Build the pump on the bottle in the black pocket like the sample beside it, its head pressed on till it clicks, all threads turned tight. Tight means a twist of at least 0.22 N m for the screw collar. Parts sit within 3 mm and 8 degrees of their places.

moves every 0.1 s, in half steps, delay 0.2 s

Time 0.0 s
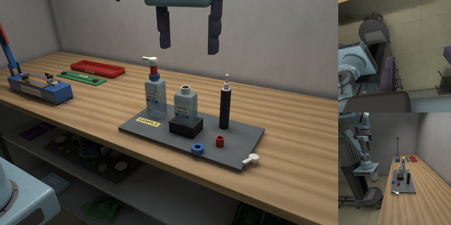C529 R499529356500600500584500446072e426479319

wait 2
R500502500e501494497
Re504486494
Re505478491
Re506474489
Re508472488
Re508472488
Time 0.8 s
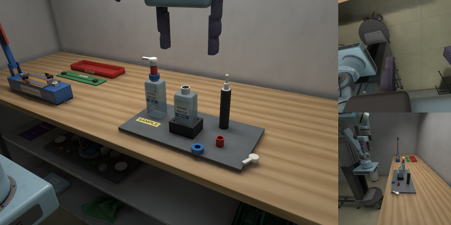C529 R499529356500600500584500447072e427476318

Re509472490
Re509472490
Re510476492
Re508482492
R500498500
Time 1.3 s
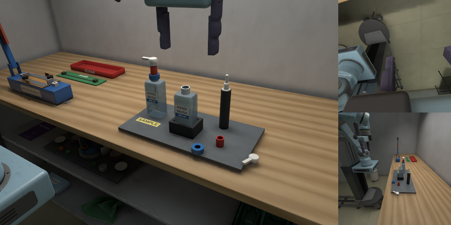C529 R499529356500600500585500447072e429468315

Re502492499
R500498500
hold
hold
hold
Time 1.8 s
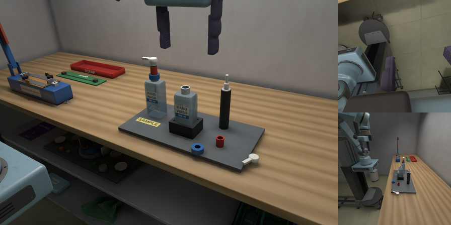C529 R499529356500600500585500447072e430465314

R513494525
R526492552500500500493
R537502573
R542516584500500500488
R546526589
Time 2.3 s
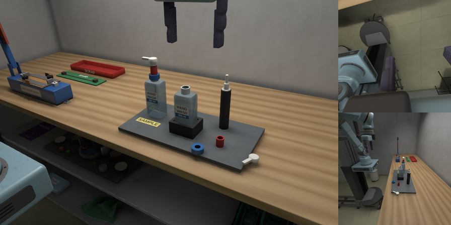C529 R502528364500600500585500447069e435466317

R544530590500500500494
R544534588
R544536590500500500494
R544538590
R543540586501500497495
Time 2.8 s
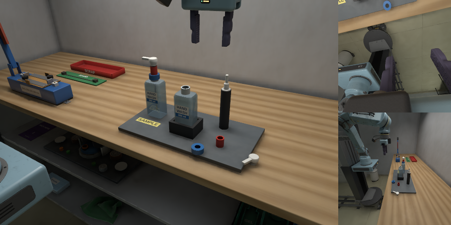C529 R514536388499600500585500447052e454475331

R542544584501500497500
R542546584502500499494
R542550584500500500500
R542554580499500498495
R538560575
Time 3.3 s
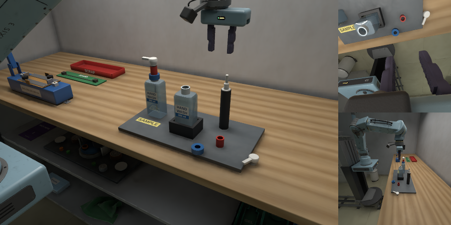C529 R526547412499600500585500447037e470488350

R535564568
R525562550
R514552529
R507532510
hold
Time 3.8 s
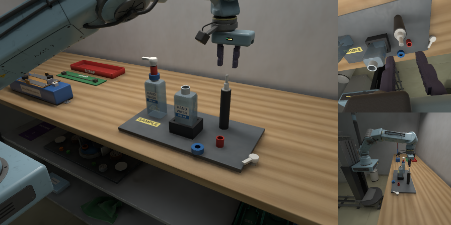C529 R534564429500600500585500447032e478505370

hold
hold
R504522498500500500495
R506542498500500500492
R506548498
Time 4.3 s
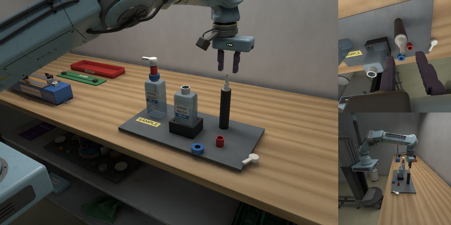C529 R535567430500600500585500447032e479508371

R503540497500500500497
R503532497
R506526498
R504516498
hold
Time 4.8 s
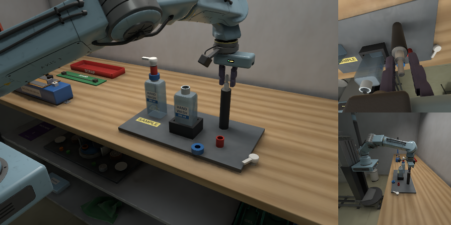C529 R536578429500600500585500447021e482513370

hold
R500500500500500500490
hold
hold
R500500500500500500495
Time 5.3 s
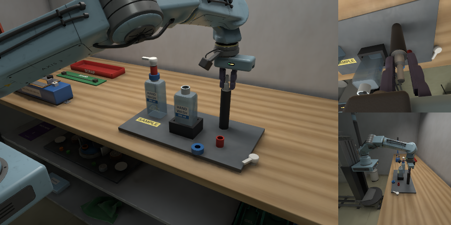C529 R537579429500600500585500447015e482515370

hold
hold
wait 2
R500468500
R500436500
R498418501
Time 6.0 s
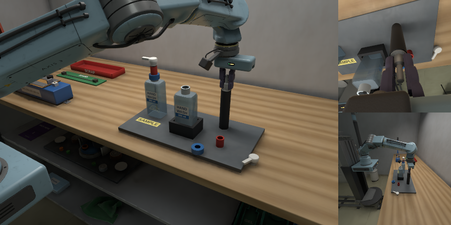C529 R537579429500600500585500447013e482515370

R498414501
R500410500
R497408499
R493410499
R481414497
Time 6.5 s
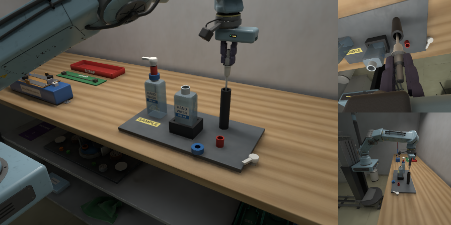C529 R537558429500600500585500447013e478505373

R449430498
R420450495
R400468490
R396486490e456432438
R414510493501500502500
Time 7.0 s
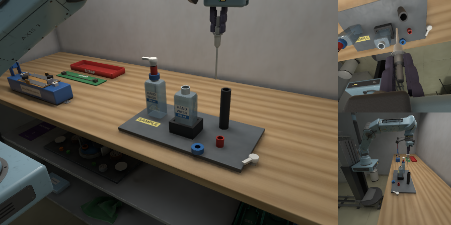C529 R526538428501600500585499447013e470492369

R439526495
R471524497
hold
hold
R500500500
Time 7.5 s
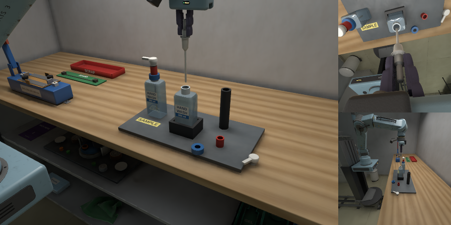C529 R507540426500600500585500447013e464481357

R500504500
R500524500
R502550499
R502572499
R500586500
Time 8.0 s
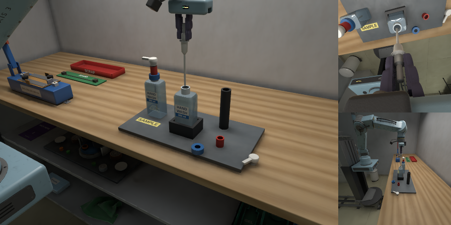C529 R506543426500600500585500447013e464482357

R500582500
R500570500
R500542500
R500516500
hold
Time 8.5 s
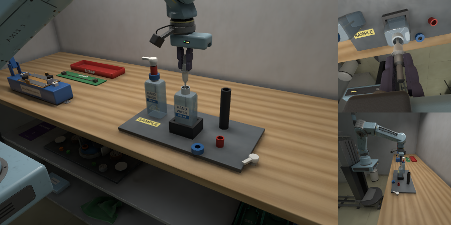C529 R506564426500600500585500447013e471490356

hold
R500510500
R500524500
R500534500
R500534500
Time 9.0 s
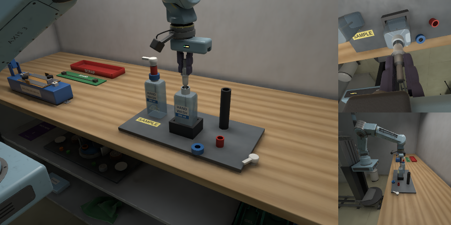C529 R506566426500600500585500447013e472492356

R499532498
R499528498
R500516500
hold
hold
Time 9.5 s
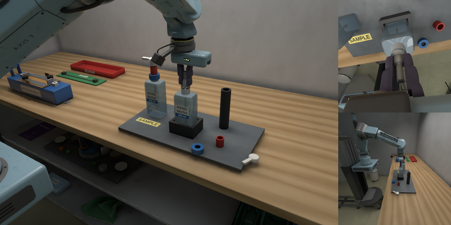C529 R506574426500600500585500447013e475496356

hold
R498500501500500500512
R496500502
hold
hold
hold
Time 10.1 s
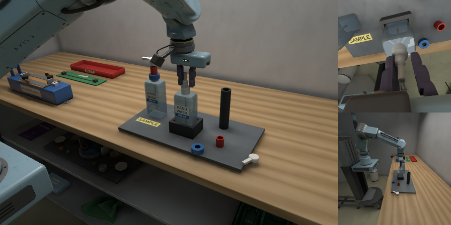C529 R506575426500600500585500447026e475496356

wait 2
R500468500
R499438498500498500503
R502432484500488500500
R505448465500472500505
R510496441500446500500
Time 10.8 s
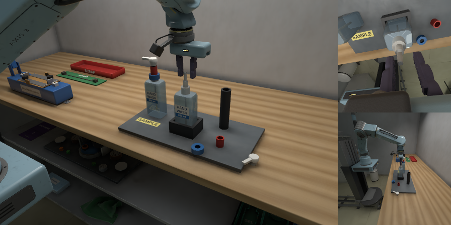C529 R506566426500600500586500448029e473493356

R511546424500420500505
R515576422500408500500
R513586427500406500506
R510592435500404500500
R509594440500404500505
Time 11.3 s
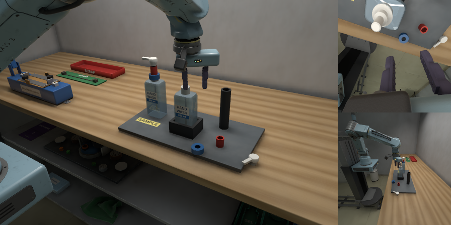C529 R509573409500600500599500510040e473494342

R508596447499406498500
R506592458499416498500
R505582472500438500500
R504564483500464500500
R501534493500484500500
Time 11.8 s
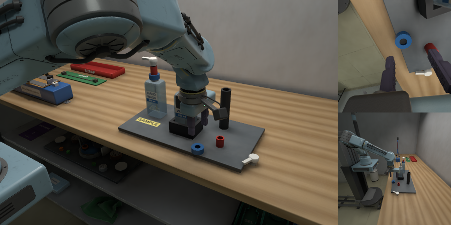C529 R511599394500600500558500581050e479508330

R499510498
R500500500
hold
R501502502500502500495
R502518504
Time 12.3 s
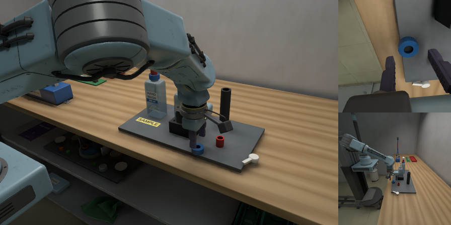C529 R511605393500600500549500587050e481514329

R502534506500500500494
R503536507
R503528507
R502516504
hold
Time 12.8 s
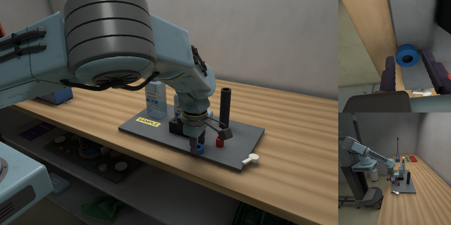C529 R512611394500600500549500587041e483518331

R500500500
R500500500500500500489
hold
R500498500
hold
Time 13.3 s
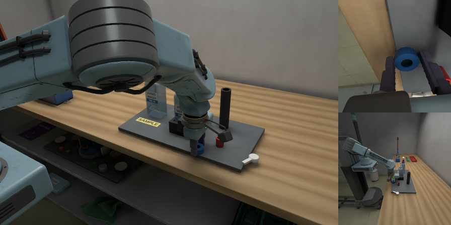C529 R512613395500600500549500587035e483520331

R500500500500500500491
hold
hold
hold
R500470500
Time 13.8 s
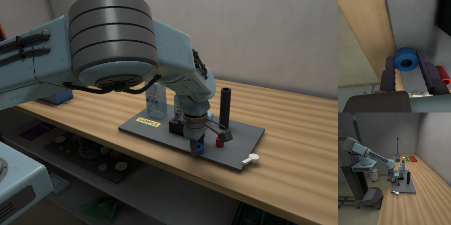C529 R512613395500600500549500587033e483519331

R500436500
R500412500500498500500
R501402502500492500500
R500398506500474500500
R498398512500454500500
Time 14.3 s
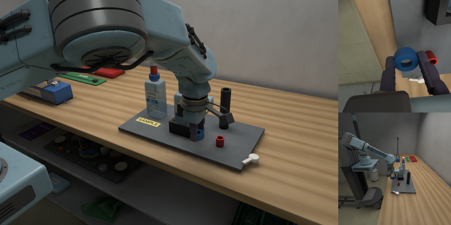C529 R512598395500600500548500588033e480512330

R497400523500444500500
R497400534498440501500
R496408547498440501500
R495418561500440500500
R494436574500440500500
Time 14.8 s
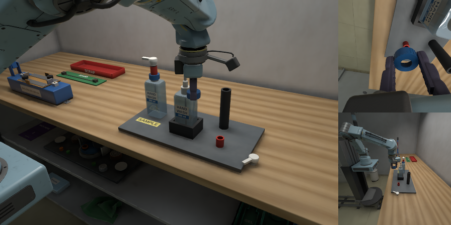C529 R512570401500600500503500600033e473496332

R494460583500444500500
R495494571500458500500
R497520549500476500500
R499520522500490500500
hold
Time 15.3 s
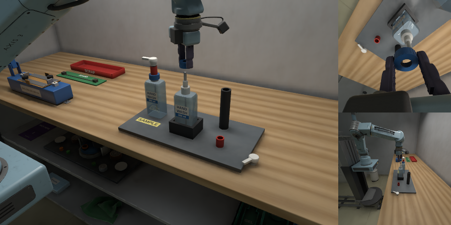C529 R510560420500600500457500590033e473493347

hold
hold
R500524500
R500546500
R500554500
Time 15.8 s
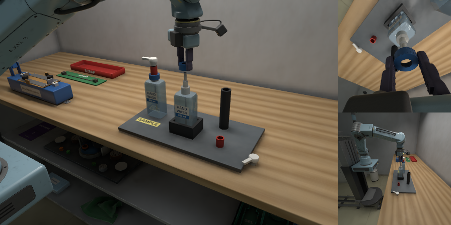C529 R510562421500600500455500589033e474495350

R500548500
R500530500
R500510500
hold
hold
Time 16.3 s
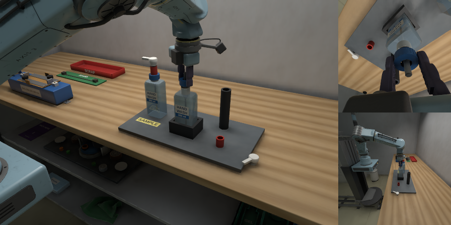C529 R510573421500600500455500589033e478501350

R500504500
R500508500
R501512502
R501512502
R500510500
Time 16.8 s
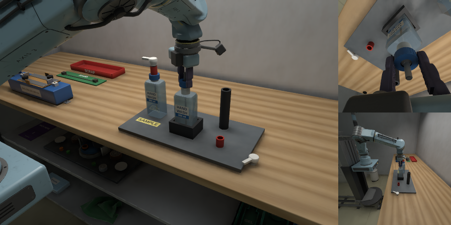C529 R510574421500600500455500589033e478501349

R500508500
hold
R500502500
hold
hold
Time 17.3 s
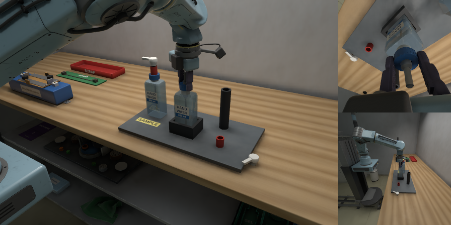C529 R510577421500600500455500589033e479503350

R500502500500504500500
R499502498500510500500
R497502499500526500500
R493500499500544500500
R489500500500566500500
R487500499500582500500
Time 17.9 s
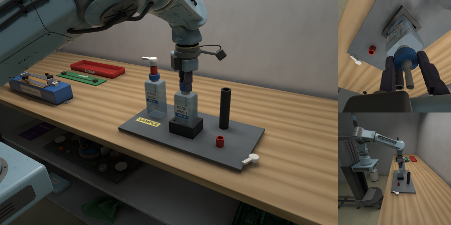C529 R509577421500600500468500595033e479503350

R487500501500590500500e491484504
R486500504501594502500e490484508
R488500507500592500500
R489500509500594500500
R491500510502594499500
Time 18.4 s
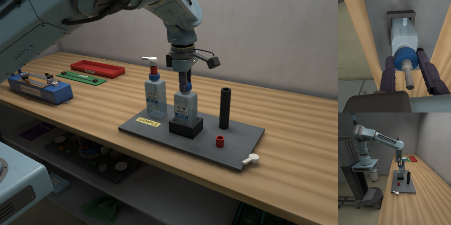C529 R506577421500600500546500589033e477499350

R494500511502594499500
R495500513500596500500
R497500514500598500500
R500500515500596500500
R504500514502596499500
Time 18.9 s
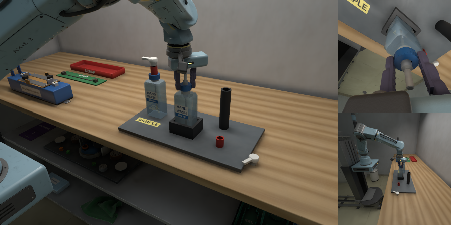C529 R504577424500600500598500519033e475497354

R506500515500600500500
R507500512500602500500
R509500511500604500500
R511500511500606500500
R514500507500606500500
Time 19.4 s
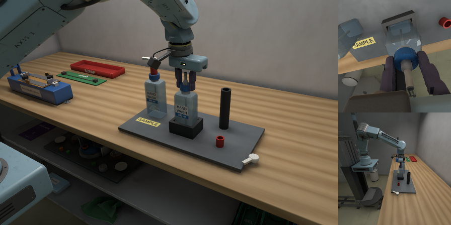C529 R505577428500600500573500432033e474495359

R515500505500604500500
R515500500502606499500e492490516
R514500498502606499500e492488516
R514500496502606499500e492490512
R514500492502606499500e491490510
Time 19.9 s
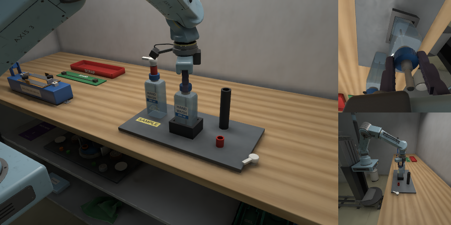C529 R509577429500600500482500402033e472493364

R511500491502606499500e490488508
R511500489502606499500e490488507
R507500486502606499500e488486507
R505500485502606499500e487482505
R500500485502606499500e486480508
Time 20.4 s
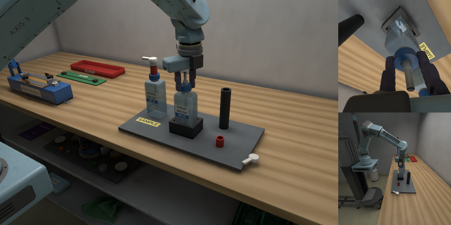C529 R512578427500600499407500463033e470491367

R498500486502604499500
R497500488500592500500
R496500491500572500500e498496490
R497500493500544500512e507506480
R501500493500520500500e509508481
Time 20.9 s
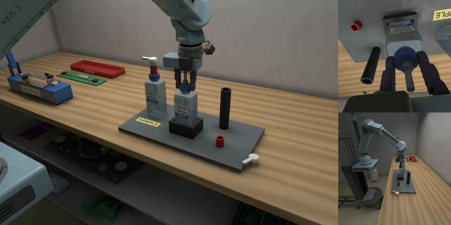C529 R512578423500600500415500552033e466486369

R503500497
hold
hold
hold
hold
hold
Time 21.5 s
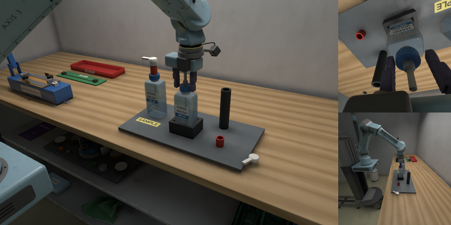C529 R512578422500600499423500564046e468487366

R504500505500474500500e515516483
R508500508500446500500
R508502510500420500500e534544466
R503500518500402500500e545564457
R505500517500398500500e545570462
R501500517500398500500e528548484
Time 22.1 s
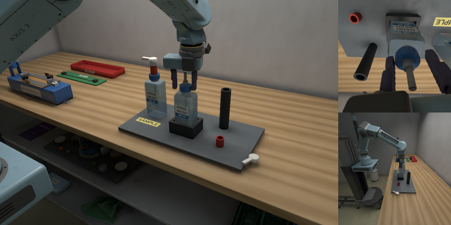C529 R513578424500600500402500522046e472493362

R494500518500398500500e512522502
R490500517500398500500e506510508
R487500516500398500500
R486502513499396498500
R482502510499394498500
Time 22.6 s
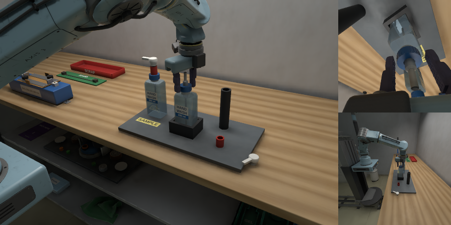C529 R512577429500600501427500432046e479503357

R481500506498394501500
R481500501498396501500
R482500499500398500500
R481500495500398500500
R484500492500396500500
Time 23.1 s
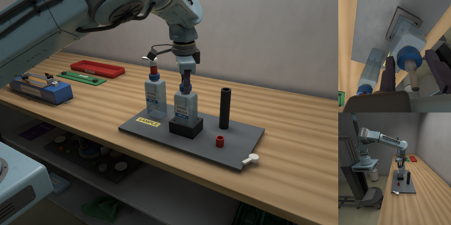C529 R507578430500600500518500402046e479504358

R486500488500396500500
R489500485500398500500
R490500482500400500500
R495500483500402500500
R497500484500404500500
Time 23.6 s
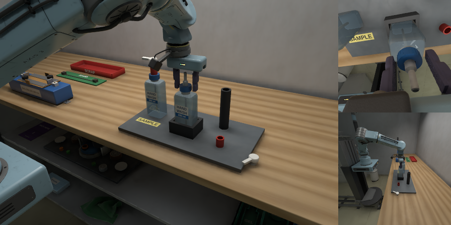C529 R503578427500600500592500460046e479503354

R501500482500404500500
R505500481500404500500
R506500484500406500500
R510500487500406500500e504508483
R512498488502408499500
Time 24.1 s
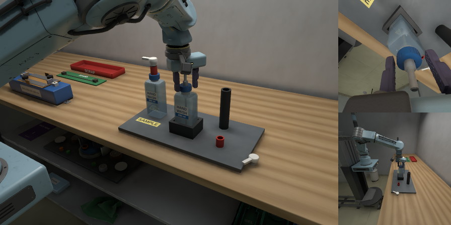C529 R503578423500600500588500548046e479503349

R515500489500408500500
R515500494500408500500
R516500496500408500500
R516500497500408500500
R517500504500408500500
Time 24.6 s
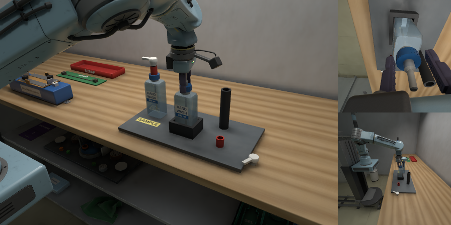C529 R507577420500600500519500598046e480505347

R514500507500414500500
R510500509500428500500
R506500508500448500460
R502500506500474500460
R501500502500492500460
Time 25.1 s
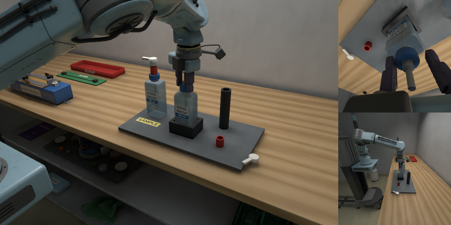C529 R510577421500600500445500584046e480506348

R500500500500500500463
hold
hold
hold
hold
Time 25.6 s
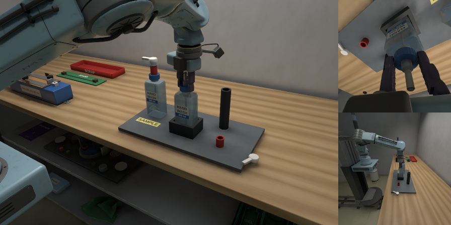C529 R511577422500600500439500580033e480506349

R497500497500526500500
R492502497500552500500
R490502496500574500500e499500492
R488502497500586500500e499500492
R487502499500592500500e498498496
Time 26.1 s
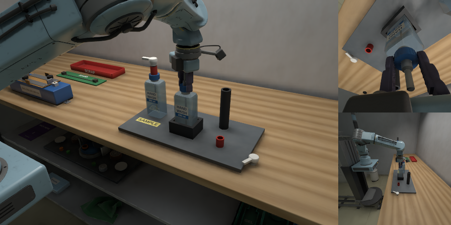C529 R509577421500600500462500593033e480506348

R486502502500592500500e497496499
R486502504500592500500e499496503
R488502507500594500500
R489502509500594500500
R491502510500594500500
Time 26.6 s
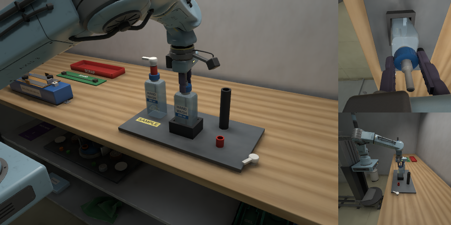C529 R506578421500600500547500588033e480505347

R492502512501594502500
R495502513501596502500
R497502514500596500500
R498502516500598500500e503506512
R502502514501598502500e503506512
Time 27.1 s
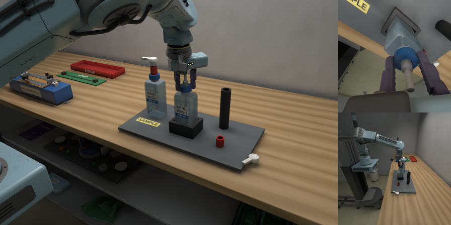C529 R504578424500600500598500519033e479504350

R505502513503598501500e501502513
R505502513500598500500e501502513
R510502513500602500500
R513502510503604501500
R514500507502602499500
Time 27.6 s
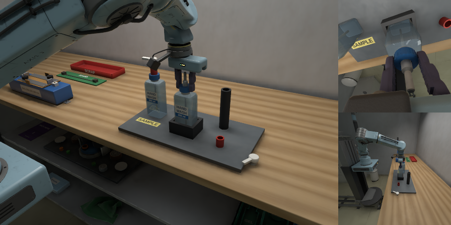C529 R505578428500600499573499432033e479504354

R513502505502602499500
R514502503500602500500
R515500500502602499500
R516502496502602499500
R515500494502602499500
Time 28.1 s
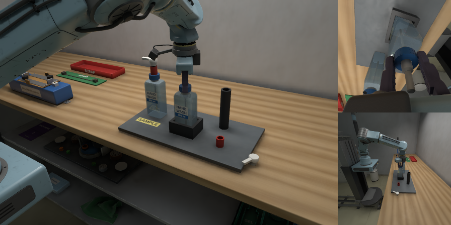C529 R508578429500600499485499401033e479504357

R514500492502602499500
R511500489502602499500
R508500488502600499500
R505500487502600499500
R503500486500598500500
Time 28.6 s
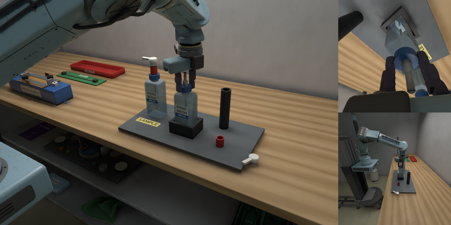C529 R512578427500600500410499456033e479503357

R500500485500598500500
R499500487501590497500
R496500491499570498500
R500500494500546500512
R502500495500520500500
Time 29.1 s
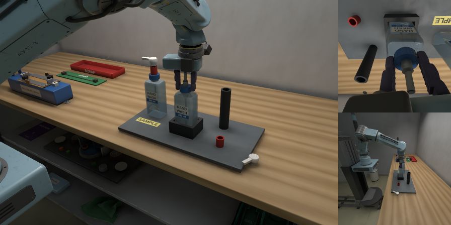C529 R512578423500600500409500541033e477500355

R503500497
R502500499
hold
hold
hold
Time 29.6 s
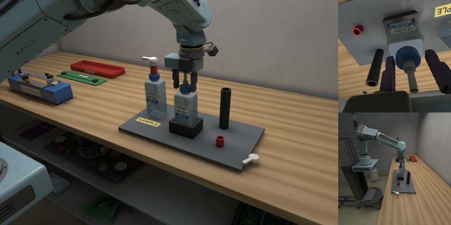C529 R512578422500600500416500554046e477499355

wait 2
R503500503500478500500
R505500507500454500500
R505500511500434500500
R504500516500418500500
R503500516500406500500
R499500518499404498500
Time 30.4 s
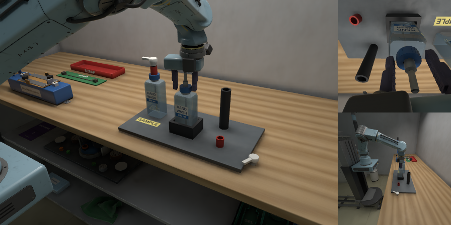C529 R513578424500600500403500526046e477500356

R494500518500402500500
R492500516500400500500
R488500514500404500500
R486500508500412500500
R487500505500428500500
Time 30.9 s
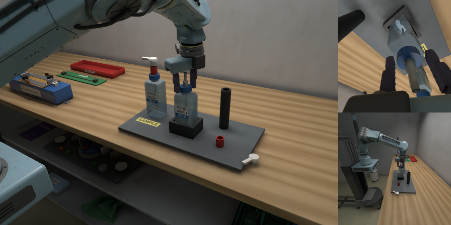C529 R512578428500600500421500439046e479503358

R491500499499450498460
R495500498499474498460
R497500499500492500460
R499500498500500500464
hold
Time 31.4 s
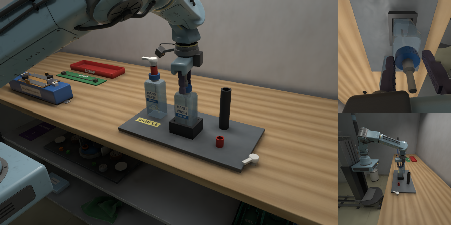C529 R509578429501600500466500406036e479503358

hold
hold
hold
R504500498501526502500
R507502497501552502500
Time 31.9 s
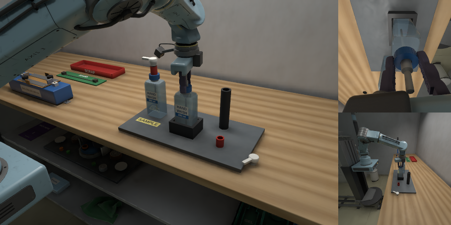C529 R509578429501600500467500406033e479503357

R508502494498574501500
R510502492498586501500
R507502491501578502500
R505502491501560502500
R502502495500542500500
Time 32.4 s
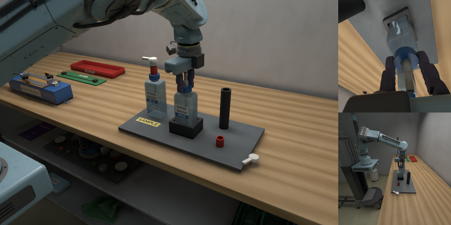C529 R511578428501600500424500435033e478502358

R501502497500530500500
R501502497501524502500
R501500497501522502500
R501500497500522500500
R501502497500522500500
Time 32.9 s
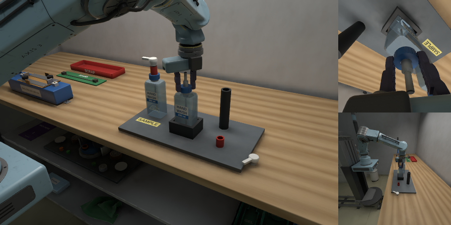C529 R512578427500600500405500470033e478501357

R501502497501522502500
R500500496501524502500
R501500497500518500500
R501500502500496500500
R501500502
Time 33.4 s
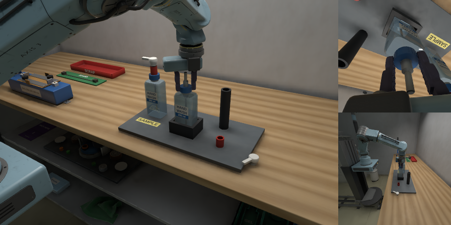C529 R512578426500600500401500489033e478501357

hold
hold
hold
R500500500500510500500
R501500497500520500500
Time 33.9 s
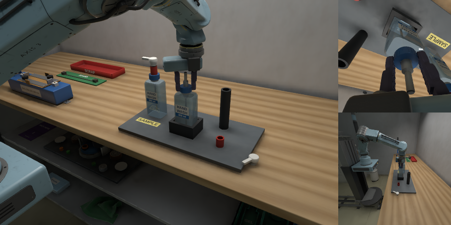C529 R512578426500600500401500488033e478501357

R501500497500522500500
R500500496500522500500
R501500497500516500500
hold
hold
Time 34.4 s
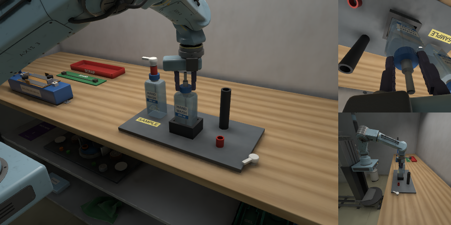C529 R512578425500600500400500502034e477500357

R504500500500504500513
R506500500
hold
hold
hold
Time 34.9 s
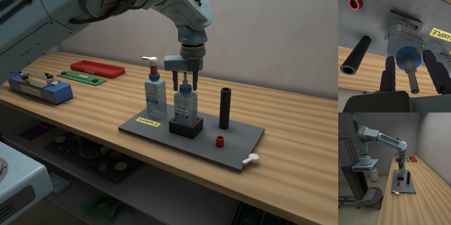C529 R513578425499600500400499504047e477501357

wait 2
R500472500
R500444500
R498426501
R505426496
R522444475500506500500
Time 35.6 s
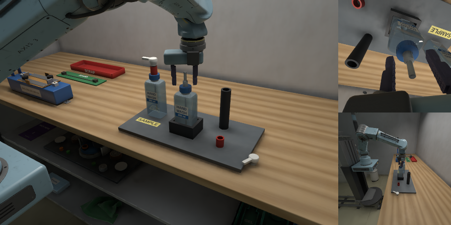C529 R513572425500600500400500505047e476497357

R543472454502514499497
R554514443500518500500
R553550445499520498496
R549572451499522498500
R543578454500520500500
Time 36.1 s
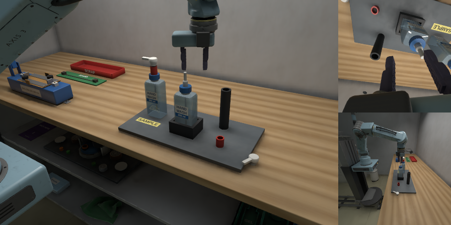C529 R521562417500600500401500513044e473494353

R538584460500520500500
R532590467502520499497
R526594474500520500500
R520592481499520498500
R511580491499514498500
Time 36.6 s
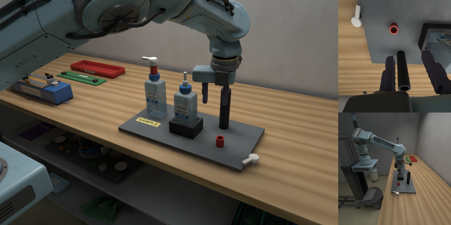C529 R532584405500600500405500532039e481507348

R505560496502506499500
R501532497502502499500
hold
hold
hold
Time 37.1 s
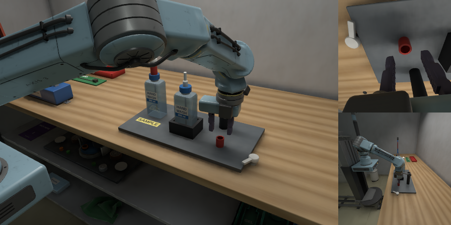C529 R535602402501600501409500543039e485518347

R496520502500500500493
R493540505500500500490
R493544505
R493532505
R494518502
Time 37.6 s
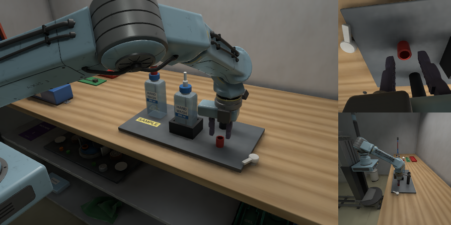C529 R534607403501600501410500543030e486520347

hold
hold
R502498499500500500490
hold
R500500500
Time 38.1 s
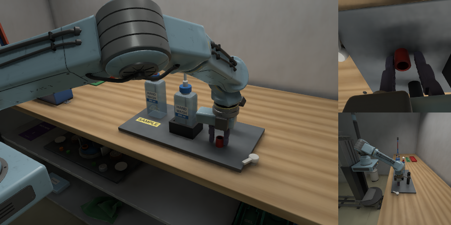C529 R533611403501600501409500542029e486523348

R498500501500500500494
R500500500
hold
hold
hold
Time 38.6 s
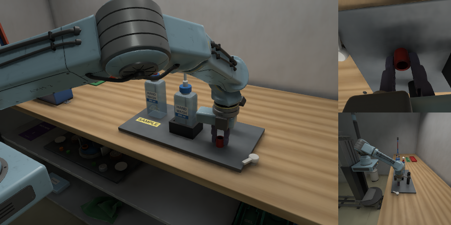C529 R533611403501600501409500542022e486523348

R500468500
R498434501
R496406502500496500500
R495396504500488500500
R486396513498464501500
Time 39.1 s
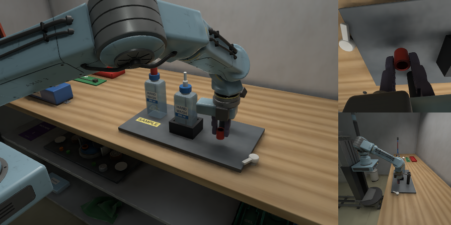C529 R533602403501600501409501542022e485518347

R474398526498440501500
R464404537500430500500
R458408544500428500500
R453414548498428501500
R449420554498426501500
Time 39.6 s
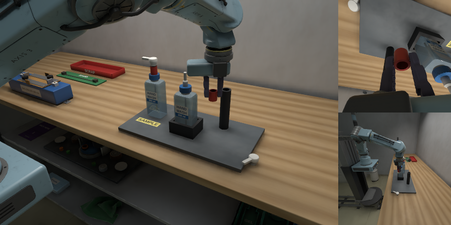C529 R527574409501600501400501497022e478502348

R443434561500426500500
R441452562501432502500
R453490548501452502500
R470524532500470500500
R488526514500486500500
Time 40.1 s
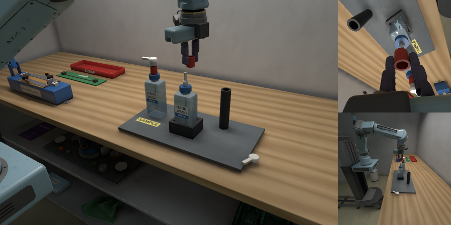C529 R512556425500600501423500436022e472491354

R497510503
hold
hold
R502522499
R502544499
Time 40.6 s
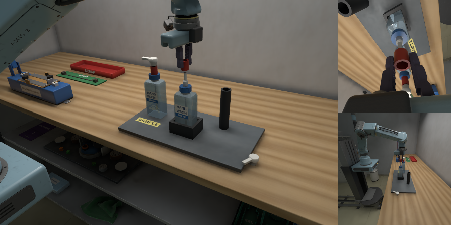C529 R509560427500600501429500430022e473492356

R503550501
R501540502
R498532501
R499524498
R499514498
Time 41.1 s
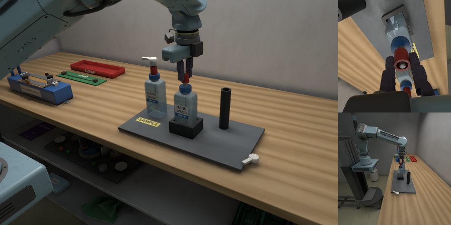C529 R510570427500600501429500430022e476497356

hold
hold
R503502503500500500512
R506502504
hold
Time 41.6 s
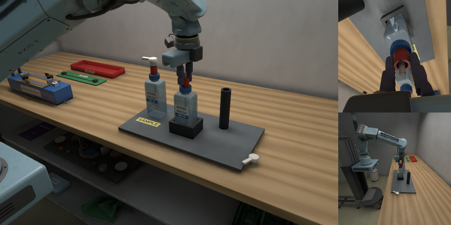C529 R510573427500600501429500430022e476498356

hold
hold
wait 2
R500470500
R503446497500498500500
R516454482500490500500
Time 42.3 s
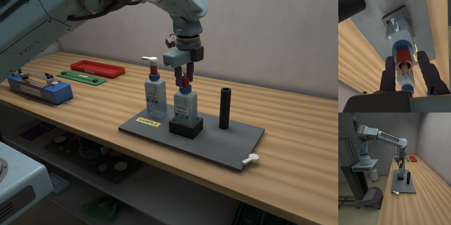C529 R510573428500600501429500430034e477499357

R537482465500480500503
R557516450498458501500
R564540440498438501503
R566556440498430501500
R562560441498428501500
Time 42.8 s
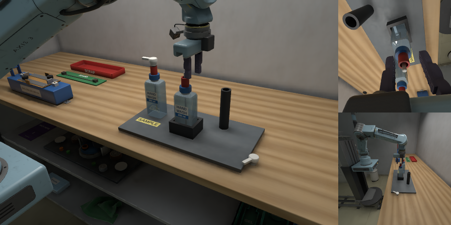C529 R518566421499600500443500418037e476497353

R561562444497428499500
R559566445498428501504
R555570446498428501500
R554574449498428501500
R548578454499430503500
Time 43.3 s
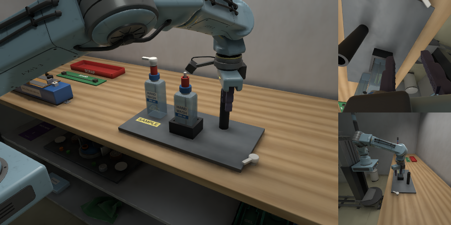C529 R535582405498600498506498400041e483511348

R541580459499434503500
R529572470498454501500
R515556485498476501500
R507532495499490498500
R502510499499496498500
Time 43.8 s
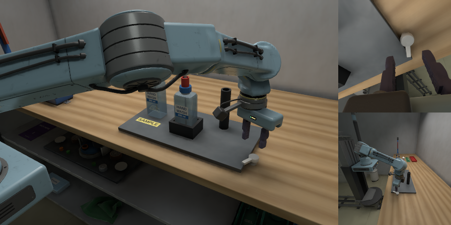C529 R547603393498600496561499421041e488528346

hold
hold
R503516497502502504496
R504532494503502507492
R504532494502500506500
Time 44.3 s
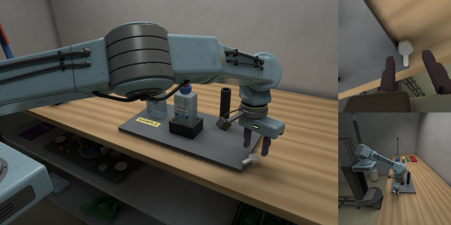C529 R548607393498600495565498424041e488531347

R504520494
hold
R502504499
R500500500500500500467
R500500500
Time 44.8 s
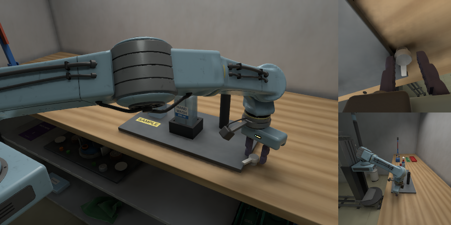C529 R549613391495600497565501424033e489536347

hold
hold
hold
hold
hold
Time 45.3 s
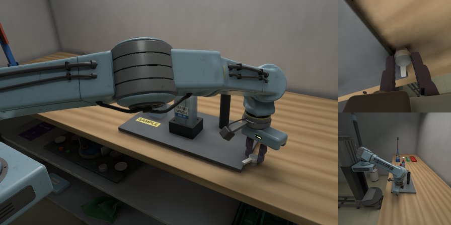C529 R549613391495600497565501424025e489536348

hold
R497470503500502500500
R492436508500508500500
R479414517499522498500
R467412529499536498500
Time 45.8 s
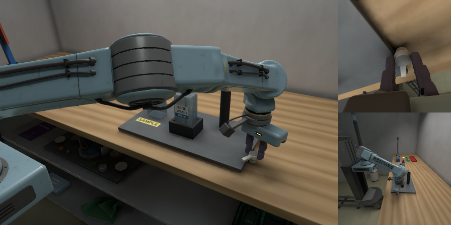C529 R549609392495600497564501423025e489534347

R460410539498546496500
R455414543500550496500
R450416547501550497500
R449420548499548498500
R447422550499548498500
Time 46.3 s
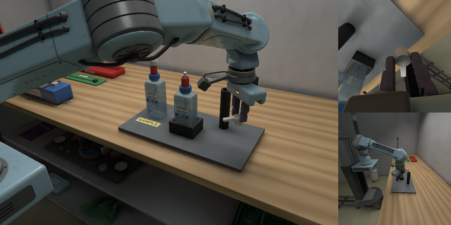C529 R538585401498600498530499405025e484515346

R446426551501550497500
R443428555501550497500
R438432559501550497500e474454520
R437438561501550497500
R438450559502546499500
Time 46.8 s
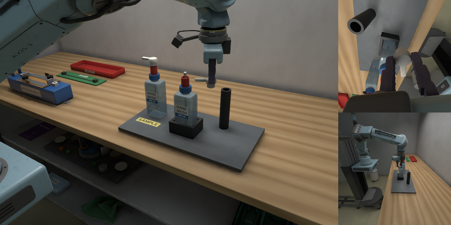C529 R523564415500600499484499401025e477499350

R449484550502532499500
R465514534502516499500
R485516515502506499500
R495506504
hold
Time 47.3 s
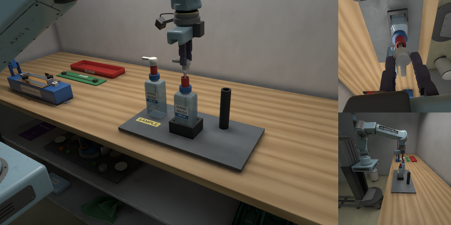C529 R510558428501600500455500411025e472492356

hold
R500500500
R500502500
R501510502498498501500
R501520502496498502500
R501524502
R500524500
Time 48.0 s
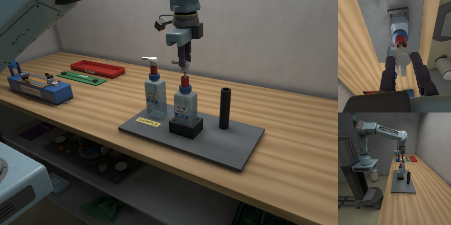C529 R509559428501600500455500411025e473493357

R500528500
R500536500
R500540500501500502500
R502544499
R502536499
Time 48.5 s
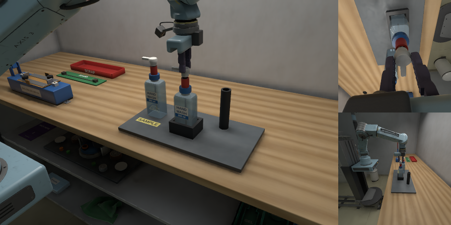C529 R509564428501600498455499410025e474495358

hold
hold
R502524499
R502514499
R500506500
R500498500
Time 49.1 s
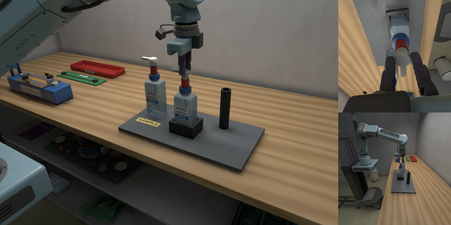C529 R509565428500600498456499410025e475496358

R500496500
R500496500500500500516
hold
hold
hold
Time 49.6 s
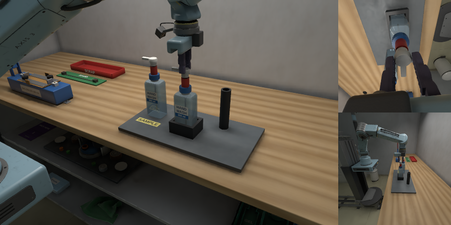C529 R509564428500600498456499410030e474495358

R500498500
R502486504
R503472507
R501456508
R496446506500500500518
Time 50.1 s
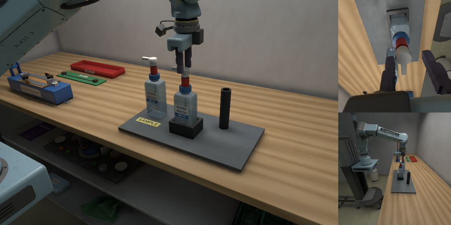C529 R510562429500600499455499410041e474494358

R477444512
R460448519500500500530
R455456521
R460462519
R479478511
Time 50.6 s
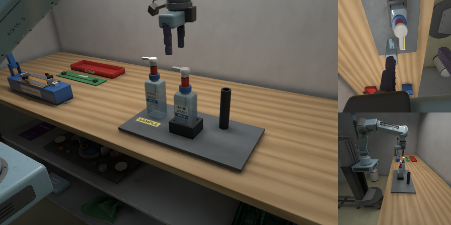C529 R504548432500600499456499410071e469487360

hold
hold
hold
R498500501
hold
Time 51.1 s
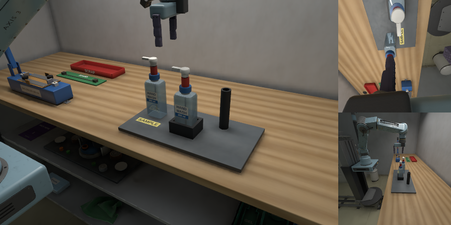C529 R500544434500600498456499410072e466484361

hold
hold
hold
hold
hold
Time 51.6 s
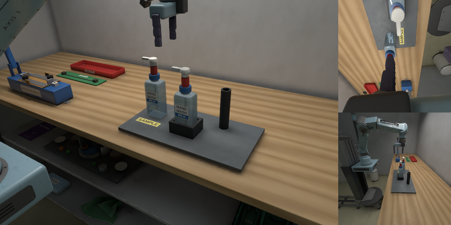C529 R500544434500600499456499410072e466484361

hold
hold
hold
hold
hold
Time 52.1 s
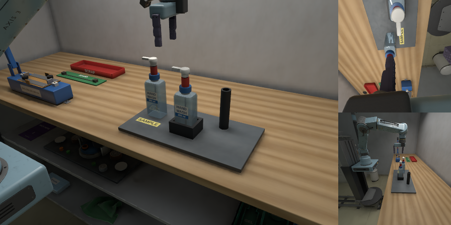C529 R500544434500600499456499410072e466484361

done
